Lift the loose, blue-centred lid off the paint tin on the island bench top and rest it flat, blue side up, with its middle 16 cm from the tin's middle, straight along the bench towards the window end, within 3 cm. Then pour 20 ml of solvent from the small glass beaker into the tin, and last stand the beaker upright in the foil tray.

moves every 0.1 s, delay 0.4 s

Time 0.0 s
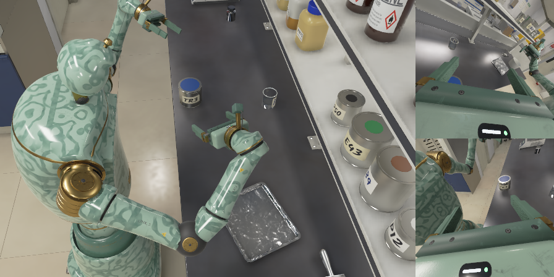C549 R503706443453537580587504549110e488728357 L467703555582530451463461415110e390748560

hold
R500503500e501499496 L500503500e495500501
R500511500e503502490 L501510500e489504501
R501519500e505509488 L501519500e487510501
R501523500500500501500e505515489 L501523500e489516500
R500523500e505517490 L500523500e492517499
R499518499e506515492 L499518500e494515500
R498510499500500499500e505509493 L497510500e495509501
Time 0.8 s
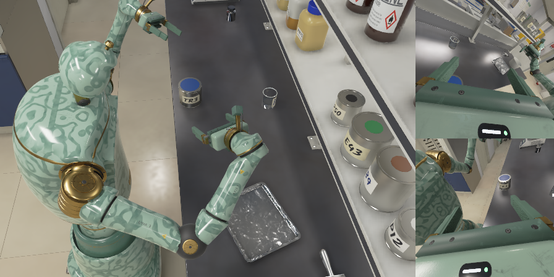C549 R503711444453537580587504549110e489730354 L467708555582530451463461415110e386750561

R497502499e502501496 Le496502501
Re500498498 L498499499
hold
hold
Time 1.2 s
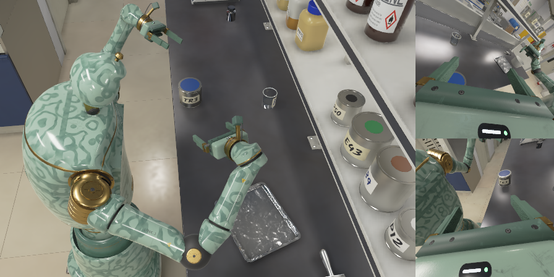C549 R504719444453537580587504549110e492736350 L467716555582530451464461415110e383757561

R501500500
R502500497
R506500491500502500500
R512500483500505500500
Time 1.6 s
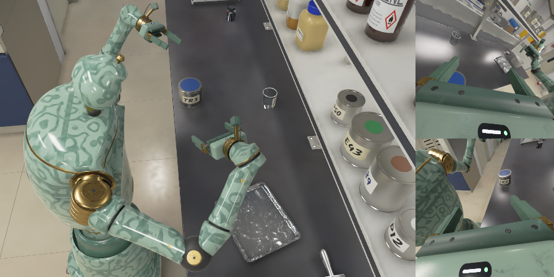C549 R503719443453537580587504549110e492735349 L466716555582530451463462415110e383756561

R517500474500507500500
R521500466500509500500
R523500459500510500500
R523500455500511500500
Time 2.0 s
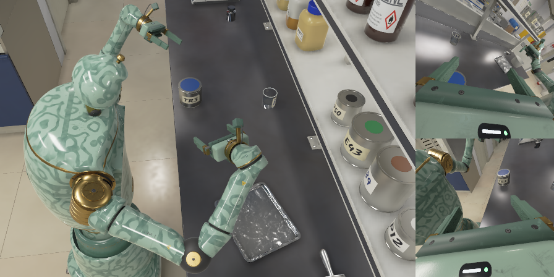C549 R507719438457537582589504545110e490735347 L466716555582530451463461415110e383756561

R522500452500512500500
R519500452500512500500
R516500451500511500500
R512500453499510500500
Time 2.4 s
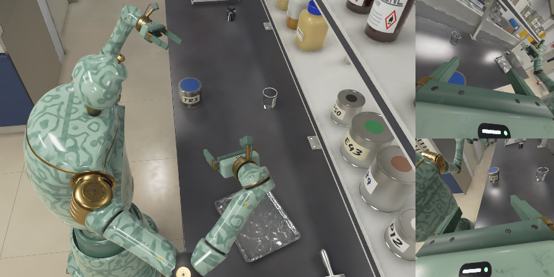C549 R516719423468537587594503533110e484734335 L466716555582530451463461415110e383756561

R509500458499509500500
R506499467500508500500
R503500476500505500500
R501500485500503500500
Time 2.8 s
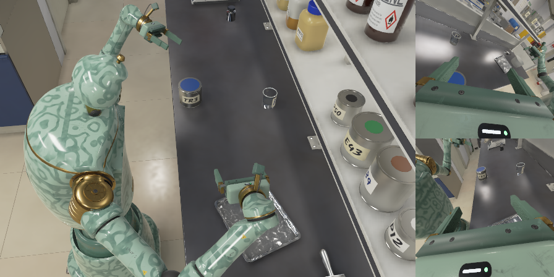C549 R523719402484537591599504516110e474732323 L466716555582530451463461415110e383756561

hold
R500500499
hold
hold
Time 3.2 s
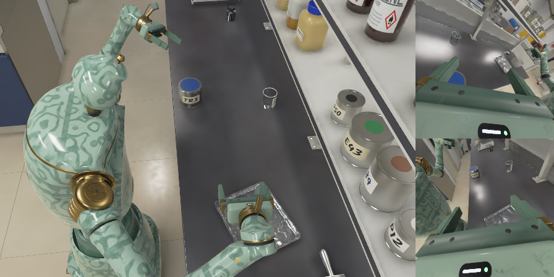C549 R525719390492537593600503508110e468731317 L466716555582530451463462415110e383756561

hold
L502500499
L505501496499501501500
L509502492499503502500e508499504
L512503489500504503500e512499505
L515504485500504504500e516497506
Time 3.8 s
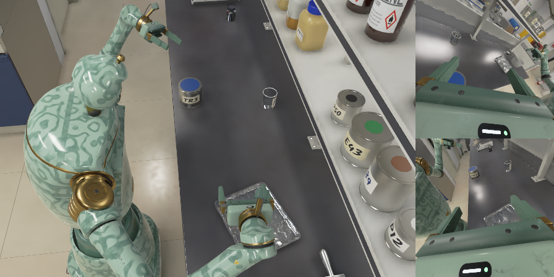C549 R525719390492537593600504507110e468731317 L467716555582530451463461415110e383756561

L518504482500505506500e518495508
L520505479501505507500e521493509
L521507476502505507500e522492509
L520508474502505508500e522491509
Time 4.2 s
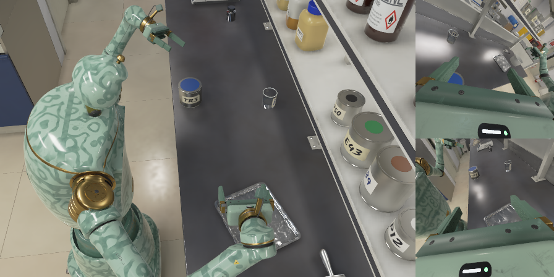C549 R525719390492537593600504507110e468731317 L471717551578533447461459417110e388756563

L520509473503505509500e524488509
L519510473505504510500e524485509
L517512474507503511500e523481510
L515514476508501511500e521479509
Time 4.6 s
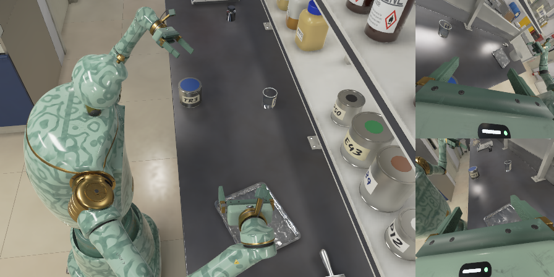C549 R525719390492537593600504507110e468731317 L480720542570541442459456420110e397752567

L513516480509500512500e517477509
L510517484510498512500e515475508
L507519490511496512500e513475507
L505520496511494511500e508475506
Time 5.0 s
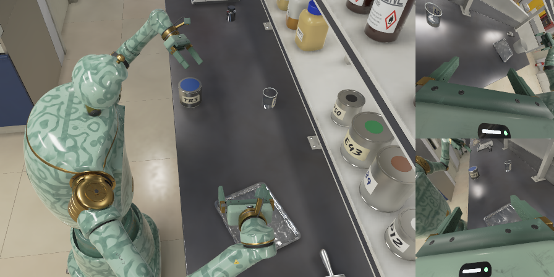C549 R525719390492537593600504507110e468731317 L488725530559557442462457418110e407744571

L502521503512492510500
L499521509512490510500e500474504
L497521515511488510500e495475504
L494520519511487509500e493477503
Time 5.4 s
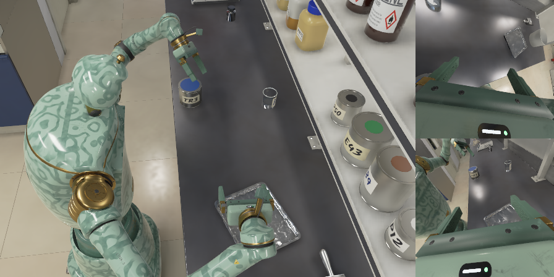C549 R525719390492537593600504507110e468731317 L493733524549574454472464411110e412733574

L492519523510487508500e489479503
L490517525509486507500e489482502
L487517526508486506500e486485501
L486515526507486506500e485488500
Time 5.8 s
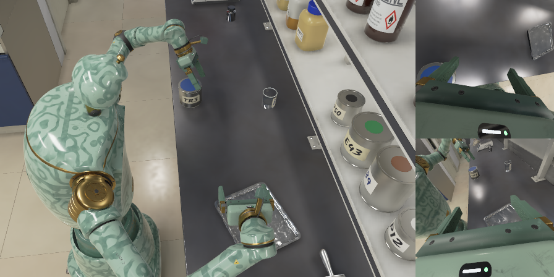C549 R525719390492537593600504507110e468731317 L493742529542587475492477403110e411722576

L485514525506487505500e487489500
Re499501500 L485513523505488504500e485492499
L486512520504489503500e486495499
L487509517503490503500e490497500
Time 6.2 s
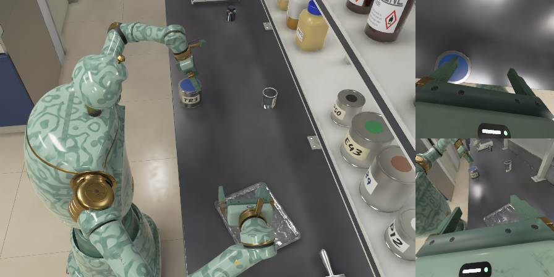C549 R525719390492537593600504507110e468731317 L488750540536593495514489402110e406715576

L487510515502491503500e490497499
L490507512501493502500e492498499
L492505508501495502500e494500500
L495503505501497501500e496501500
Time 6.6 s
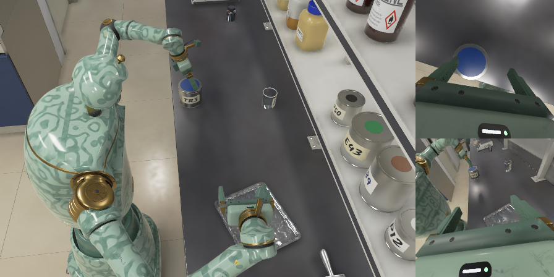C549 R525719390492537593600504507110e468731317 L481756550530595508533498406110e400712576

L497501502501498500500
hold
hold
hold
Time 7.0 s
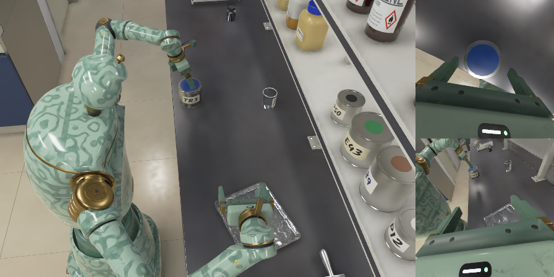C549 R525719390492537593600504507110e468731317 L478758554527596511540500408110e397712575

L500500500
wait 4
L502506501
L506512503
L507514503
L506512502
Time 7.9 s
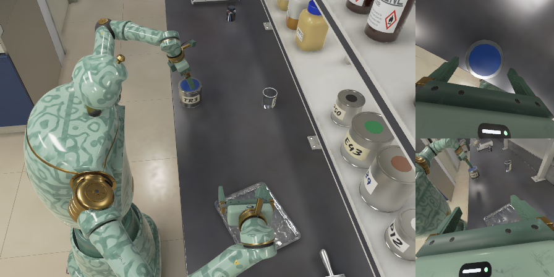C549 R525719390492537593600504507110e468731317 L478759554527596512541500409110e397712575

L504509501
L501508500
L500508500
L499506500
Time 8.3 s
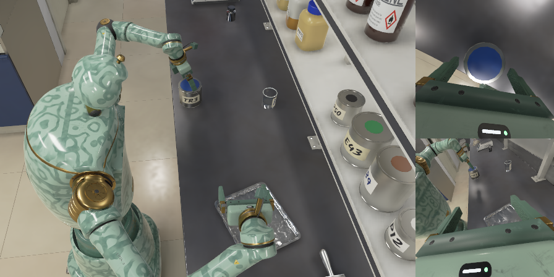C549 R525719390492537593600504507110e468731317 L481764555527596512541500409110e399713576

L499503500
hold
hold
L500499500500500500496
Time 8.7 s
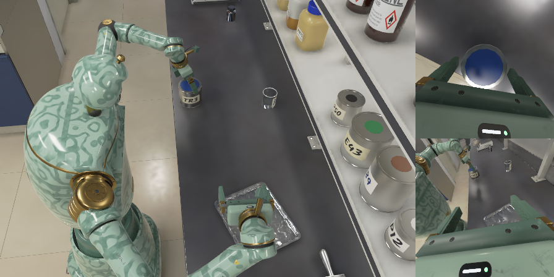C549 R525719390492537593600504507110e468731317 L481767555527596512541500409110e399714576

hold
L500500500500500500496
hold
L499500500500500500496
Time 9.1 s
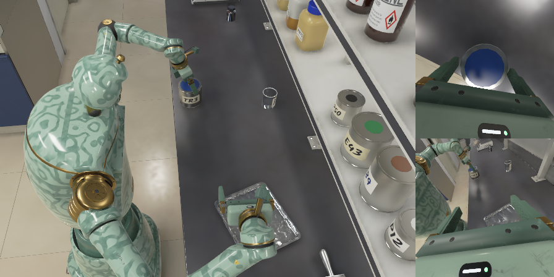C549 R525719390492537593600504507110e468731317 L481768555527596512541500409108e399714576

hold
hold
hold
L500493501
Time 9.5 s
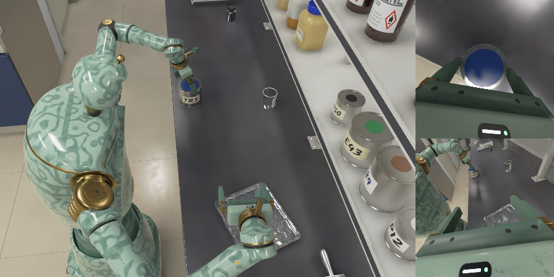C549 R525719390492537593600504507110e468731317 L481768555527596512541500409103e399714576

L499486504
L498479513
L497476523
L497479536500498500500
L495485547500495500500
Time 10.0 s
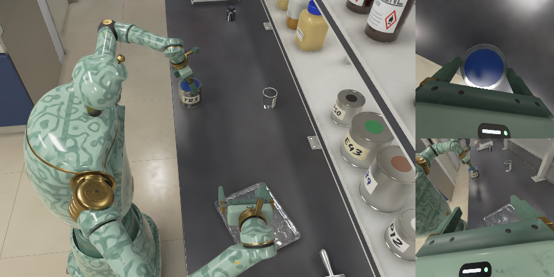C549 R525719390492537593600504507110e468731317 L481766555527596512541500409103e399713576

L494497551500494500500
L494508551500493500500
L494521546501492500500
L494532540501493500500
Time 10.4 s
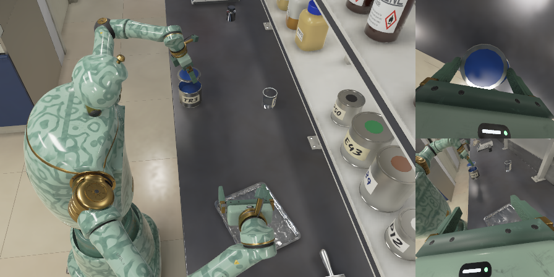C549 R525719390492537593600504507110e468731317 L480757567526596512543500410103e394710575

L496541528501494500500
L497546518501496499500e503507501
L499543508501498499500e503508501
L499537503
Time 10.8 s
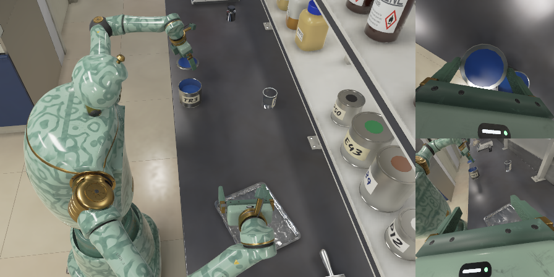C549 R525719390492537593600504507110e468731317 L478763588524596514552499415103e392710574

L499527500
L499518500
L499512499
L500508499
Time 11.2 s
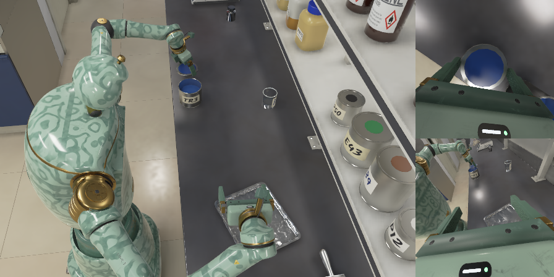C549 R525719390492537593600504507110e469731317 L477781595524596516556500417103e394712575

hold
hold
L500502500
hold
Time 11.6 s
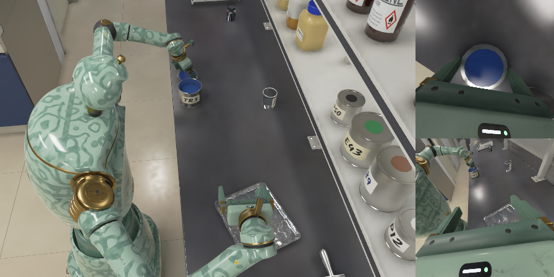C549 R525719390492537593600504507110e469731317 L477788595524596516556500417103e395713575

L500500500500500500500
hold
hold
hold
L500500500500500500510
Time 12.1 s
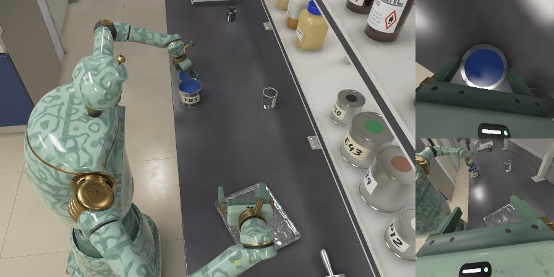C549 R525719390492537593600504507110e468731317 L477788595524596517556500417103e395713575

hold
hold
hold
hold
L500495500
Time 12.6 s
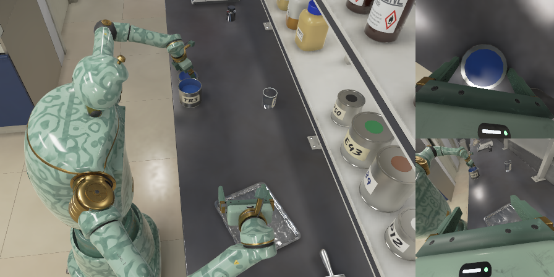C549 R525719390492537593600503507110e468731317 L477788595524596517556500417110e395713575

L500488500
L501477499
L504467497
L511458493499501499500
L518455489500503499500
L527458484501505498500
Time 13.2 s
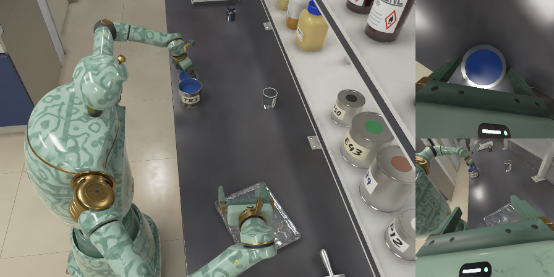C549 R525719390492537593600504507110e468731317 L477783595524596517556500417110e394713575

L534464480501506497500
L540471476501507497500
L544478475501508497500
L546483473501508497500
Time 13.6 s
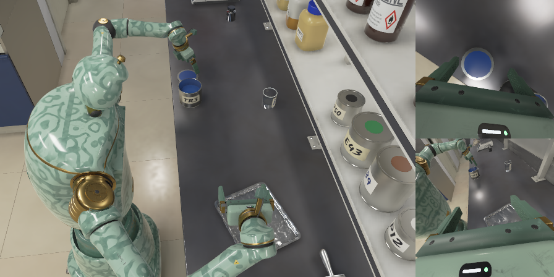C549 R525719390492537593600503507110e468731317 L484765590527595516553500415110e397713575

L547487472501508497500
L547491471501508496500e545509492
L548494471502508496500e542504490
L548496472502508496500e542504487
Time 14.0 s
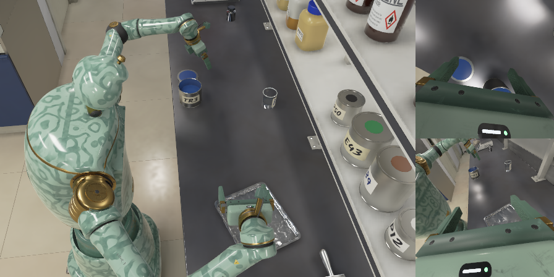C549 R525719390492537593600504507110e469731317 L503755580532594514543498410110e414719576

L548499472501508496500
L547502472501508496500
L546503473502507496500
L547506472502507495500
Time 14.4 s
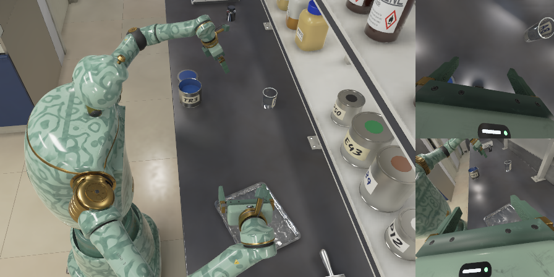C549 R525719390492537593600504507110e468731317 L521752569538592512533498406110e433722571

L547509473501508495500
L544513476501508496500
L541516479502507496500
L530517486502505496500
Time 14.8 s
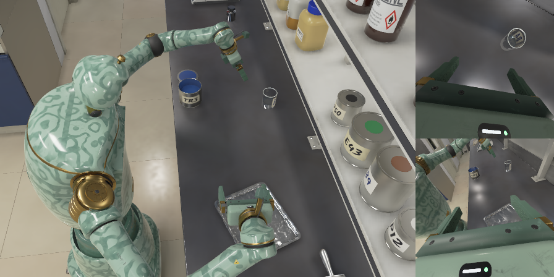C549 R525719390492537593600504507110e468731317 L541753557543590508522498403110e451724562

L518516493501503497500
L509511498500502498500
L504507500
L501503500
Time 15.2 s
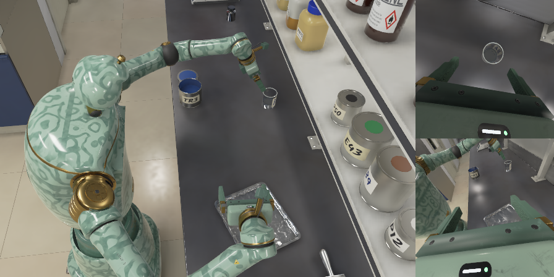C549 R525719390492537593600504507110e468731317 L561760546548588505511499401110e464727551

L500501500
hold
hold
hold
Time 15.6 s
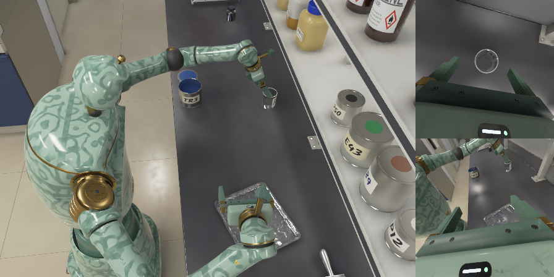C549 R525719390492537593600504507110e468731317 L564764546549587504509499400110e465729549

hold
hold
L499499500
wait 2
L504508500
L510518500501501500487
L516525498
L519527498501500499472
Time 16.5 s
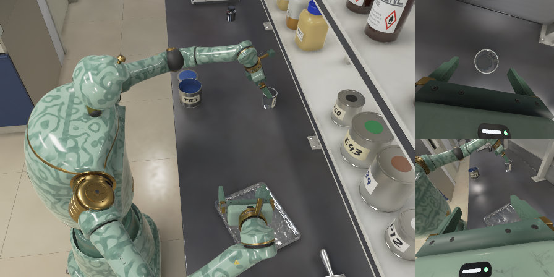C549 R525719390492537593600504507110e468731317 L564764546550587504509499400110e465729549

L512527498
L504525499500500499496
L500519500
L499514500
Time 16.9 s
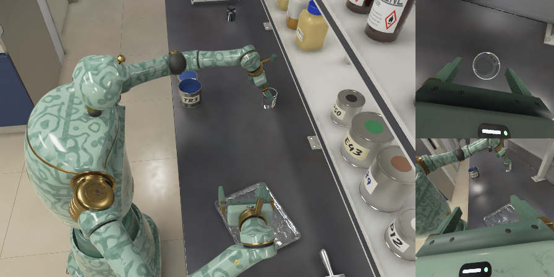C549 R525719390492537593600504507110e468731317 L569772545549587504508500400084e470731542

L500507500
hold
hold
L499499500500500500469
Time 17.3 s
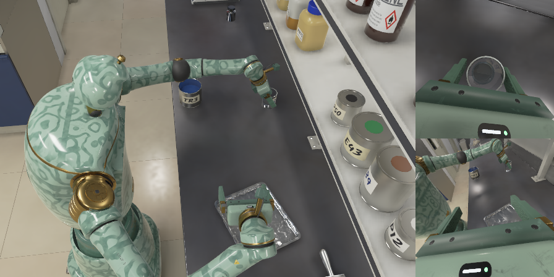C549 R525719390492537593600504507110e468731317 L571783545550586504508500400078e471735539

hold
hold
hold
hold
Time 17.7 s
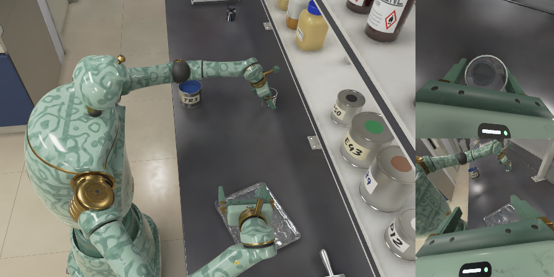C549 R525719390492537593600504507110e468731317 L571783545550586504508500400076e471736539

hold
L499493500
L498485500
L494475500500498500500
L488468500500496500500
L478465501500491500500
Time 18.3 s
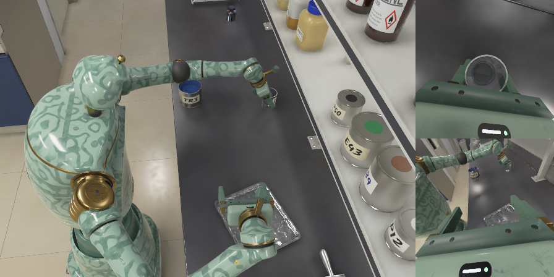C549 R525719390492537593600504507110e468731317 L571782545550586504508500400059e471735539

L468463501500485500500
L459467501499482501500e476483530
L453472500499482501500e473478530
L450478501499482501500e473480527
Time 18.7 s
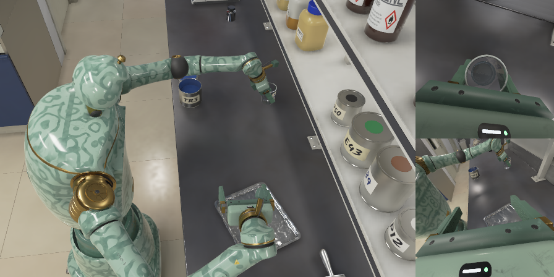C549 R525719390492537593600504507110e468731317 L566770545550586508516500401059e466731547

L447482501499481501500e473484523
L446486501499481501500e473483520
L446487501500481501500e474483517
L445490500499481502500
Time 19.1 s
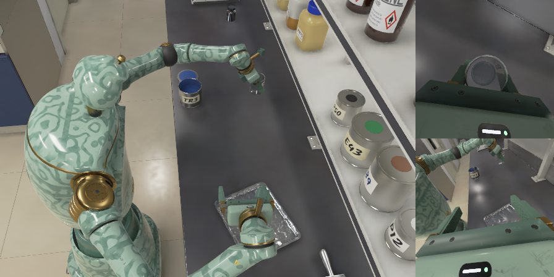C549 R525719390492537593600504507110e468731317 L550759545548586519538500407059e455724560

L447493500497481503500
L451496499494483504500
L453498498491484506500
L454498497489485507500
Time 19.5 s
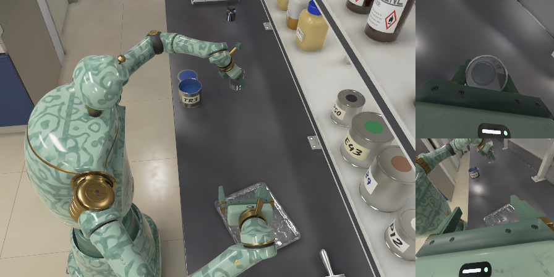C549 R525719390492537593600504507110e468731317 L527753546541586531562500421059e443718567

L455499497488485508500
L455500497489485508500
L456501497489486509500
L458503496489489509500
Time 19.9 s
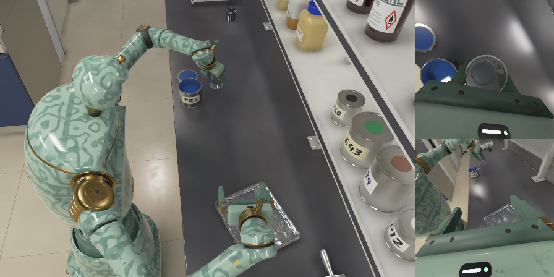C549 R525719390492537593600504507110e468731317 L504751545526592530581496441059e433716572

L462505496491492507500
L470507497492495505500
L479507498493498504500
L488505499
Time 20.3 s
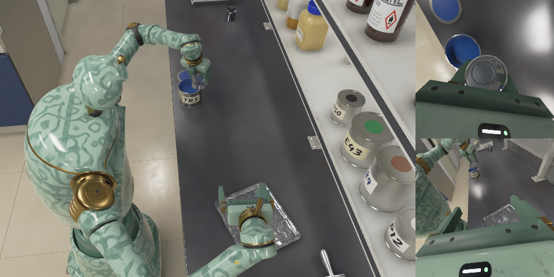C549 R525719390492537593600504507110e468731317 L488752544512597520590498457059e423716575

L494503499498500501500
hold
hold
hold
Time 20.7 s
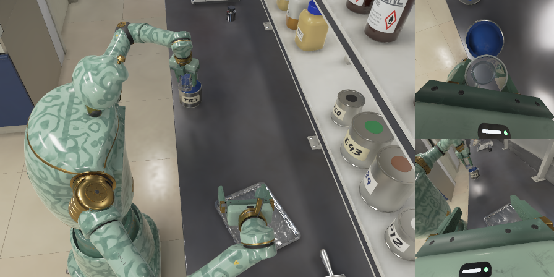C549 R525719390492537593600504507110e468731317 L476755543504599510593500462059e414716576

L499499499496499501500
L498500497492499503500
L497502496489500504500
L496504495487500505500
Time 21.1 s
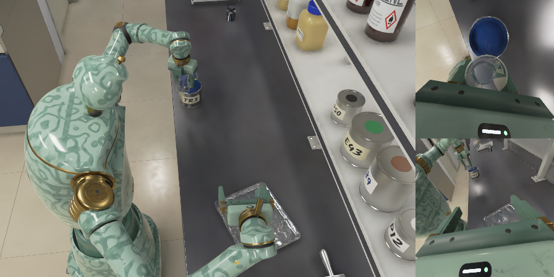C549 R525719390492537593600504507110e468731317 L476756543503600509593500462059e414716576

L495506495484500506500
L496506495483500507500
L497506495482500507500
L497506496482500507500
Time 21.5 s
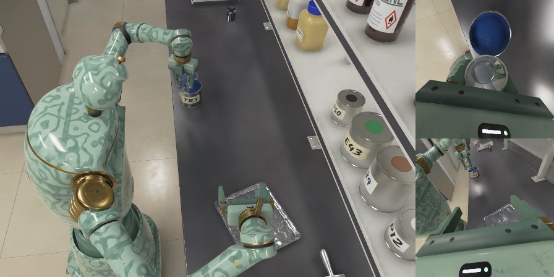C549 R525719390492537593600504507110e468731317 L475756541499600496593500463059e412716576

L498505497483500507500
L498503498483500507500
L499501498485499506500
L499500499486499505500
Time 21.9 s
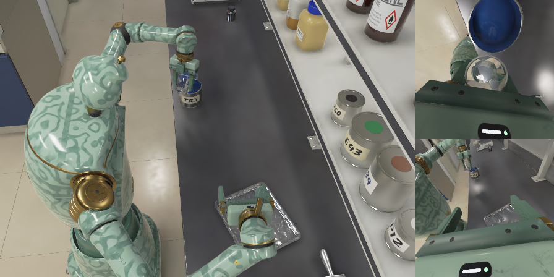C549 R525719390492537593600504507110e468731317 L473759539488595471593500463059e411717576

L499499499488500504500
L499499499490500504500
L499498500492500504500
L500498500494500503500
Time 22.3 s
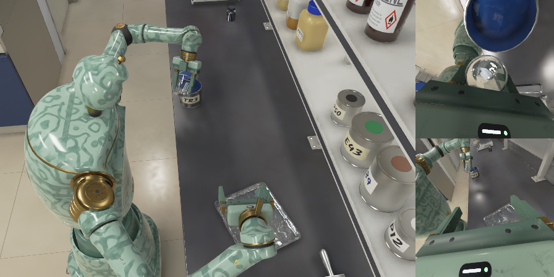C549 R525719390492537593600504507110e468731317 L473761538479582447593500463058e412719576

hold
L499499500499500500500
hold
hold
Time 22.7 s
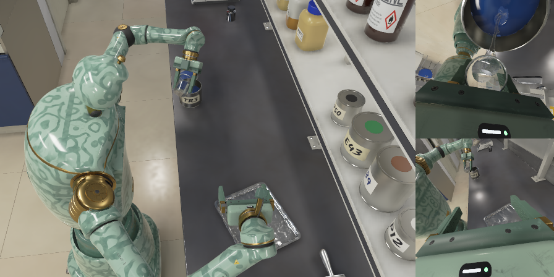C549 R525719390492537593600504507110e468731317 L473760538475573437593500463059e414720576

L500500500
hold
hold
hold
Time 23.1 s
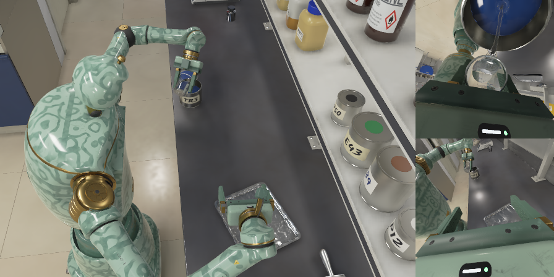C549 R525719390492537593600504507110e468731317 L473760538475573436593500463058e414720576

hold
hold
L499499500502500499500
L499500500505500498500
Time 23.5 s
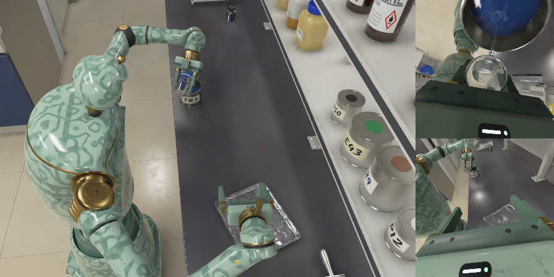C549 R525719390492537593600504507110e468731317 L473760538475573436593500463058e414720576

L500500500509500497500
L500500500511500495500
L500500501514500494500
L500498501516500494500
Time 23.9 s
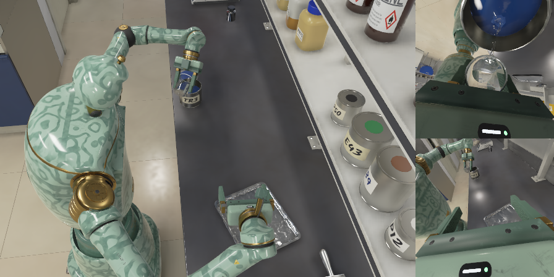C549 R525719390492537593600504507110e468731317 L473760538475574438593500463058e414720576

L501496502516500493500
L500495502516501493500
L500494503516501494500
L501493503516500494500
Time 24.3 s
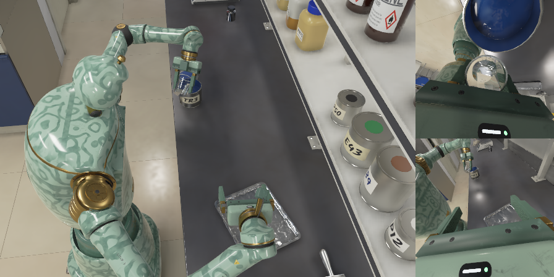C549 R525719390492537593600504507110e468731317 L473761538481586453593500463058e412718576

L501493503516500494500
L501493504516500494500
L501493504515500494500
L501494504514500494500
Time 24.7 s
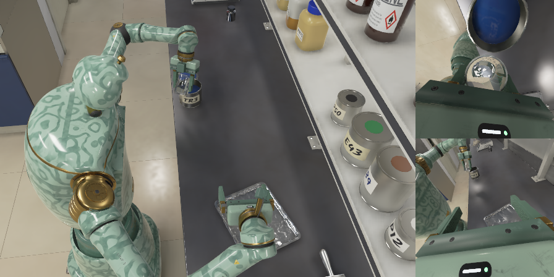C549 R525719390492537593600504507110e468731317 L473759540490596475593500463058e411717576

L501496503511500496500
L501498502507500497500
hold
hold
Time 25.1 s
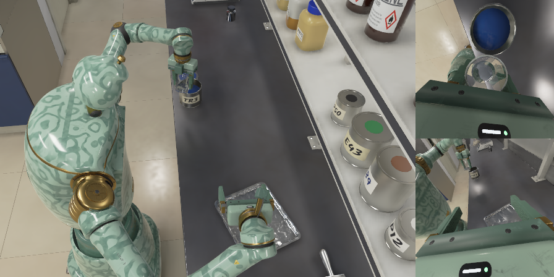C549 R525719390492537593600504507110e468731317 L474756541500600498593500463058e412716576

L499499500501500500500
hold
hold
L506498495501500500500
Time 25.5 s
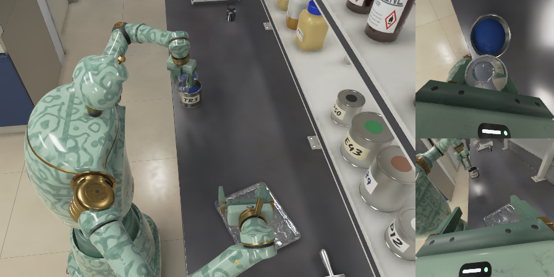C549 R525719390492537593600504507110e468731317 L475755542504600507593499463058e413717576

L514496490503501499500e523499497
L521495482506501498500e534498495
L526495475508500497500
L529496468509500496500
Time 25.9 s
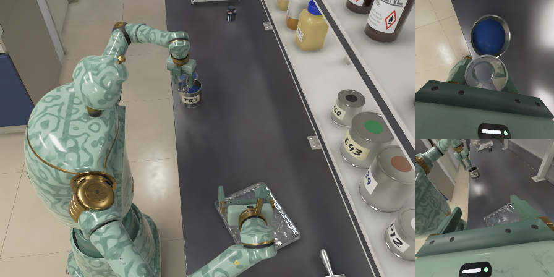C549 R525719390492537593600504507110e468731317 L475755542504600509593500463058e414717576

L530496464509501495500e552486480
L528497464508507494500e544481479
L525496466507513493500e535482480
L523497467506516494500e530488481
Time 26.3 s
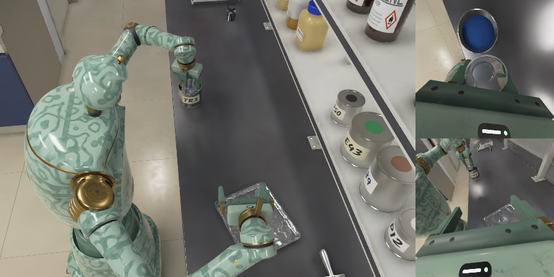C549 R525719390492537593600504507110e468731317 L485754533507598518593500463058e433716572

L523498467506517494500e528488480
L522498467506517494500e526486478
L521498466506518495500
L520498465506518496500
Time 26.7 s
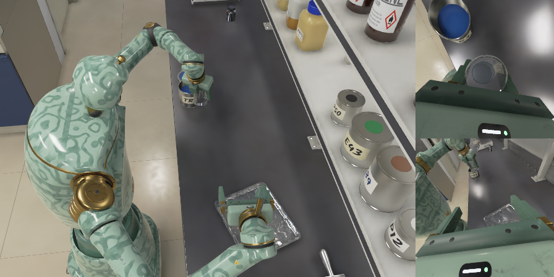C549 R525719390492537593600504507110e469731317 L497753518518594528587498451058e450709563

L520499465506518496500e524492473
L520499463504518497500e521490473
L519500460502519498500e519494474
L519501458500519499500
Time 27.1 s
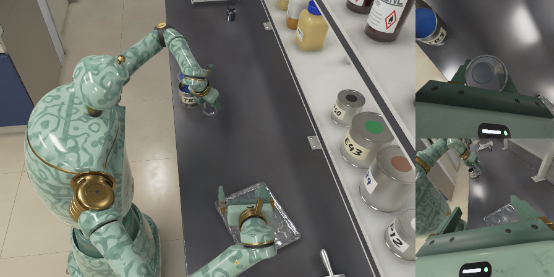C549 R525719390492537593600504507110e468731317 L506752504532590531572498431058e462704552

L518501458499519500500
L517501458499520500500
L517502457499520500500
L516502456499520500500
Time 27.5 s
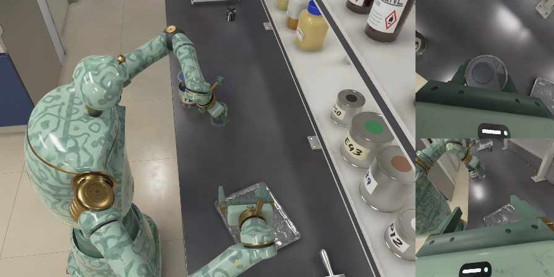C549 R525719390492537593600504507110e468731317 L515752487543586526551501414058e471701541

L515503456499519500500
L514503456499519499500
L513504456499520499500
L512504456499519500500
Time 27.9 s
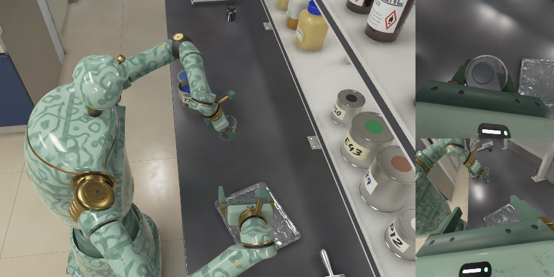C549 R525719390492537593600504507110e468731317 L523753469548587513525501403058e477704530

L511505456499519500500
L510506456499519500500
L509508456499520500500
L508509456498520499500
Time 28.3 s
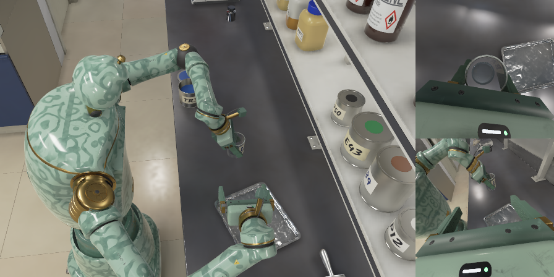C549 R525719390492537593600504507110e468731317 L529755450550587499497501400058e482707519

L506511456498519499500
L505514457499516500500
L504518457499513500500
L503524461499508499500
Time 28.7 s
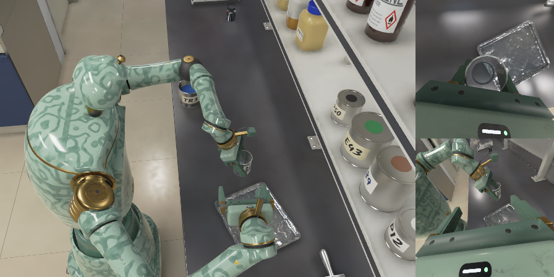C549 R525719390492537593600504507110e468731317 L533758431547587485469501405058e485712507

L502530466
L501530478
L499528488
L499521496
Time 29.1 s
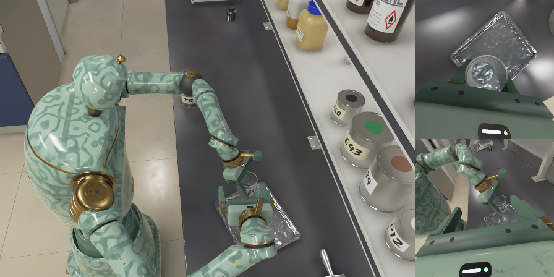C549 R525719390492537593600504507110e468731317 L536766412543587475449500414058e485719492

L499515499
L499510500
L500507500
hold
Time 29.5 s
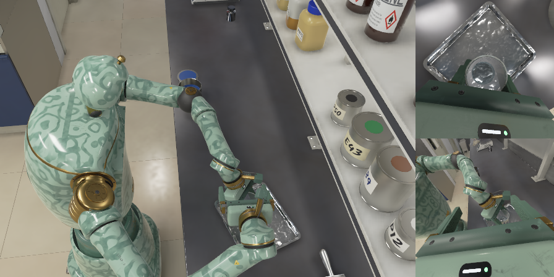C549 R525719390492537593600504507110e468731317 L536778404543587474448500414058e484726485

hold
hold
L500499500500500500500
hold
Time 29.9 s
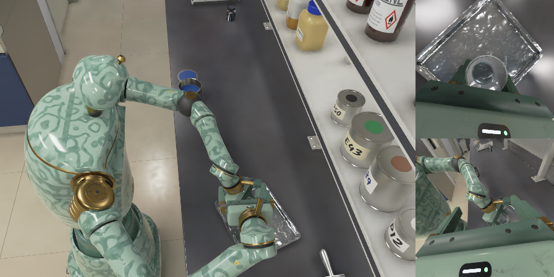C549 R525719390492537593600503507110e468731317 L536782403543586474448500414058e483728484

hold
hold
hold
L499500501500500500531
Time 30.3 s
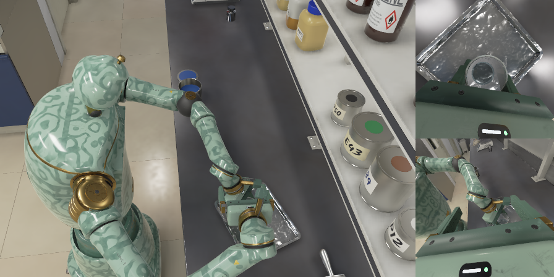C549 R525719390492537593600504507110e468731317 L536782403543586474448500414058e483728484

hold
hold
hold
L499497500
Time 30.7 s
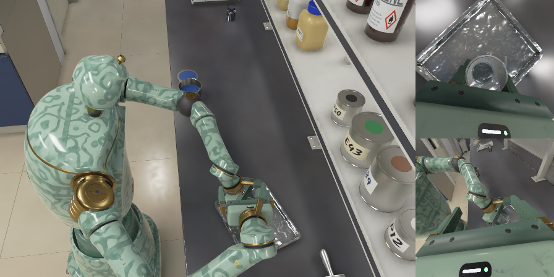C549 R525719390492537593600504507110e468731317 L536782403543586474448500414058e484728484

L498491501
L497483503500500501500
L495472505
L493463508
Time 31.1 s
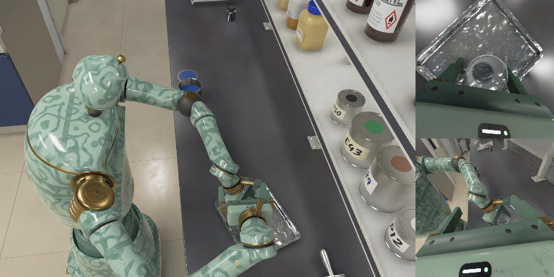C549 R525719390492537593600504507110e468731317 L536782403543586474448500414089e484728484

L491458512
L489458516
L488461521
L488468523
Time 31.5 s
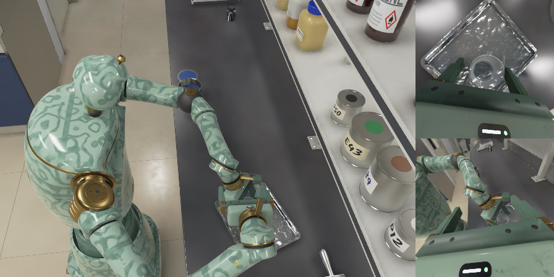C549 R525719390492537593600504507110e468731317 L535773405543587474448499414089e485721488

L490478520
L493486516
hold
L499498503
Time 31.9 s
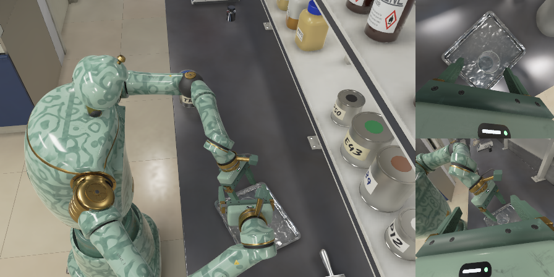C549 R525719390492537593600504507110e468731317 L530756413543586474448500414089e485710498

L499500500
hold
hold
hold
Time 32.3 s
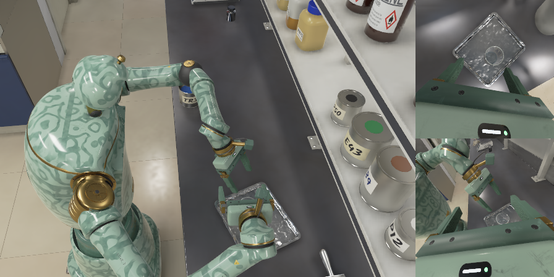C549 R525719390492537593600504507110e468731317 L528751418543587474448500414089e485708502

hold
hold
hold
hold
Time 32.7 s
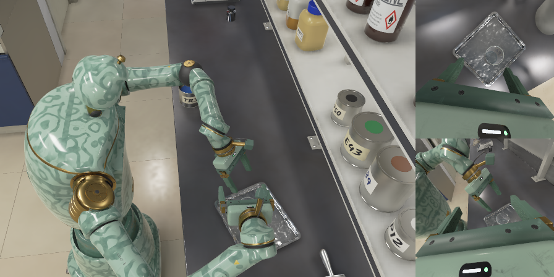C549 R525719390492537593600504507110e468731317 L528751418543587474448500414089e485708502

hold
hold
hold
hold
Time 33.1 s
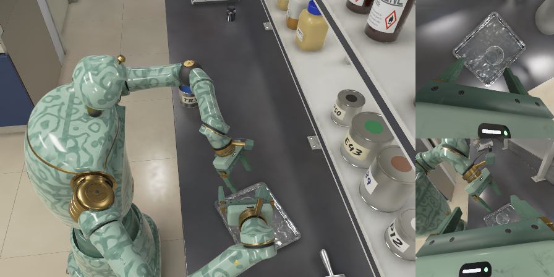C549 R525719390492537593600504507110e468731317 L528751418543587474448500414089e485708502

hold
hold
hold
hold
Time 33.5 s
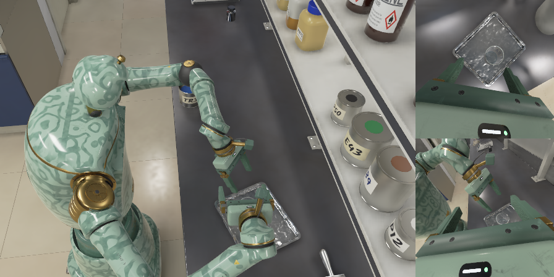C549 R525719390492537593600504507110e468731317 L528751418543587474448500414089e485708502

hold
hold
hold
hold
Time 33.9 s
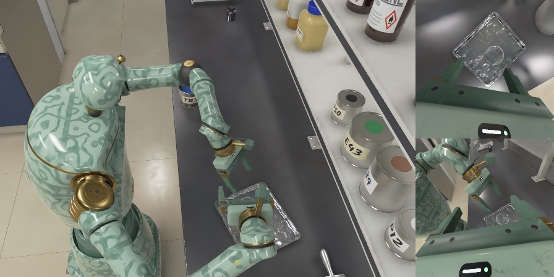C549 R525719390492537593600504507110e468731317 L528751418543587474448500414089e485708502

done
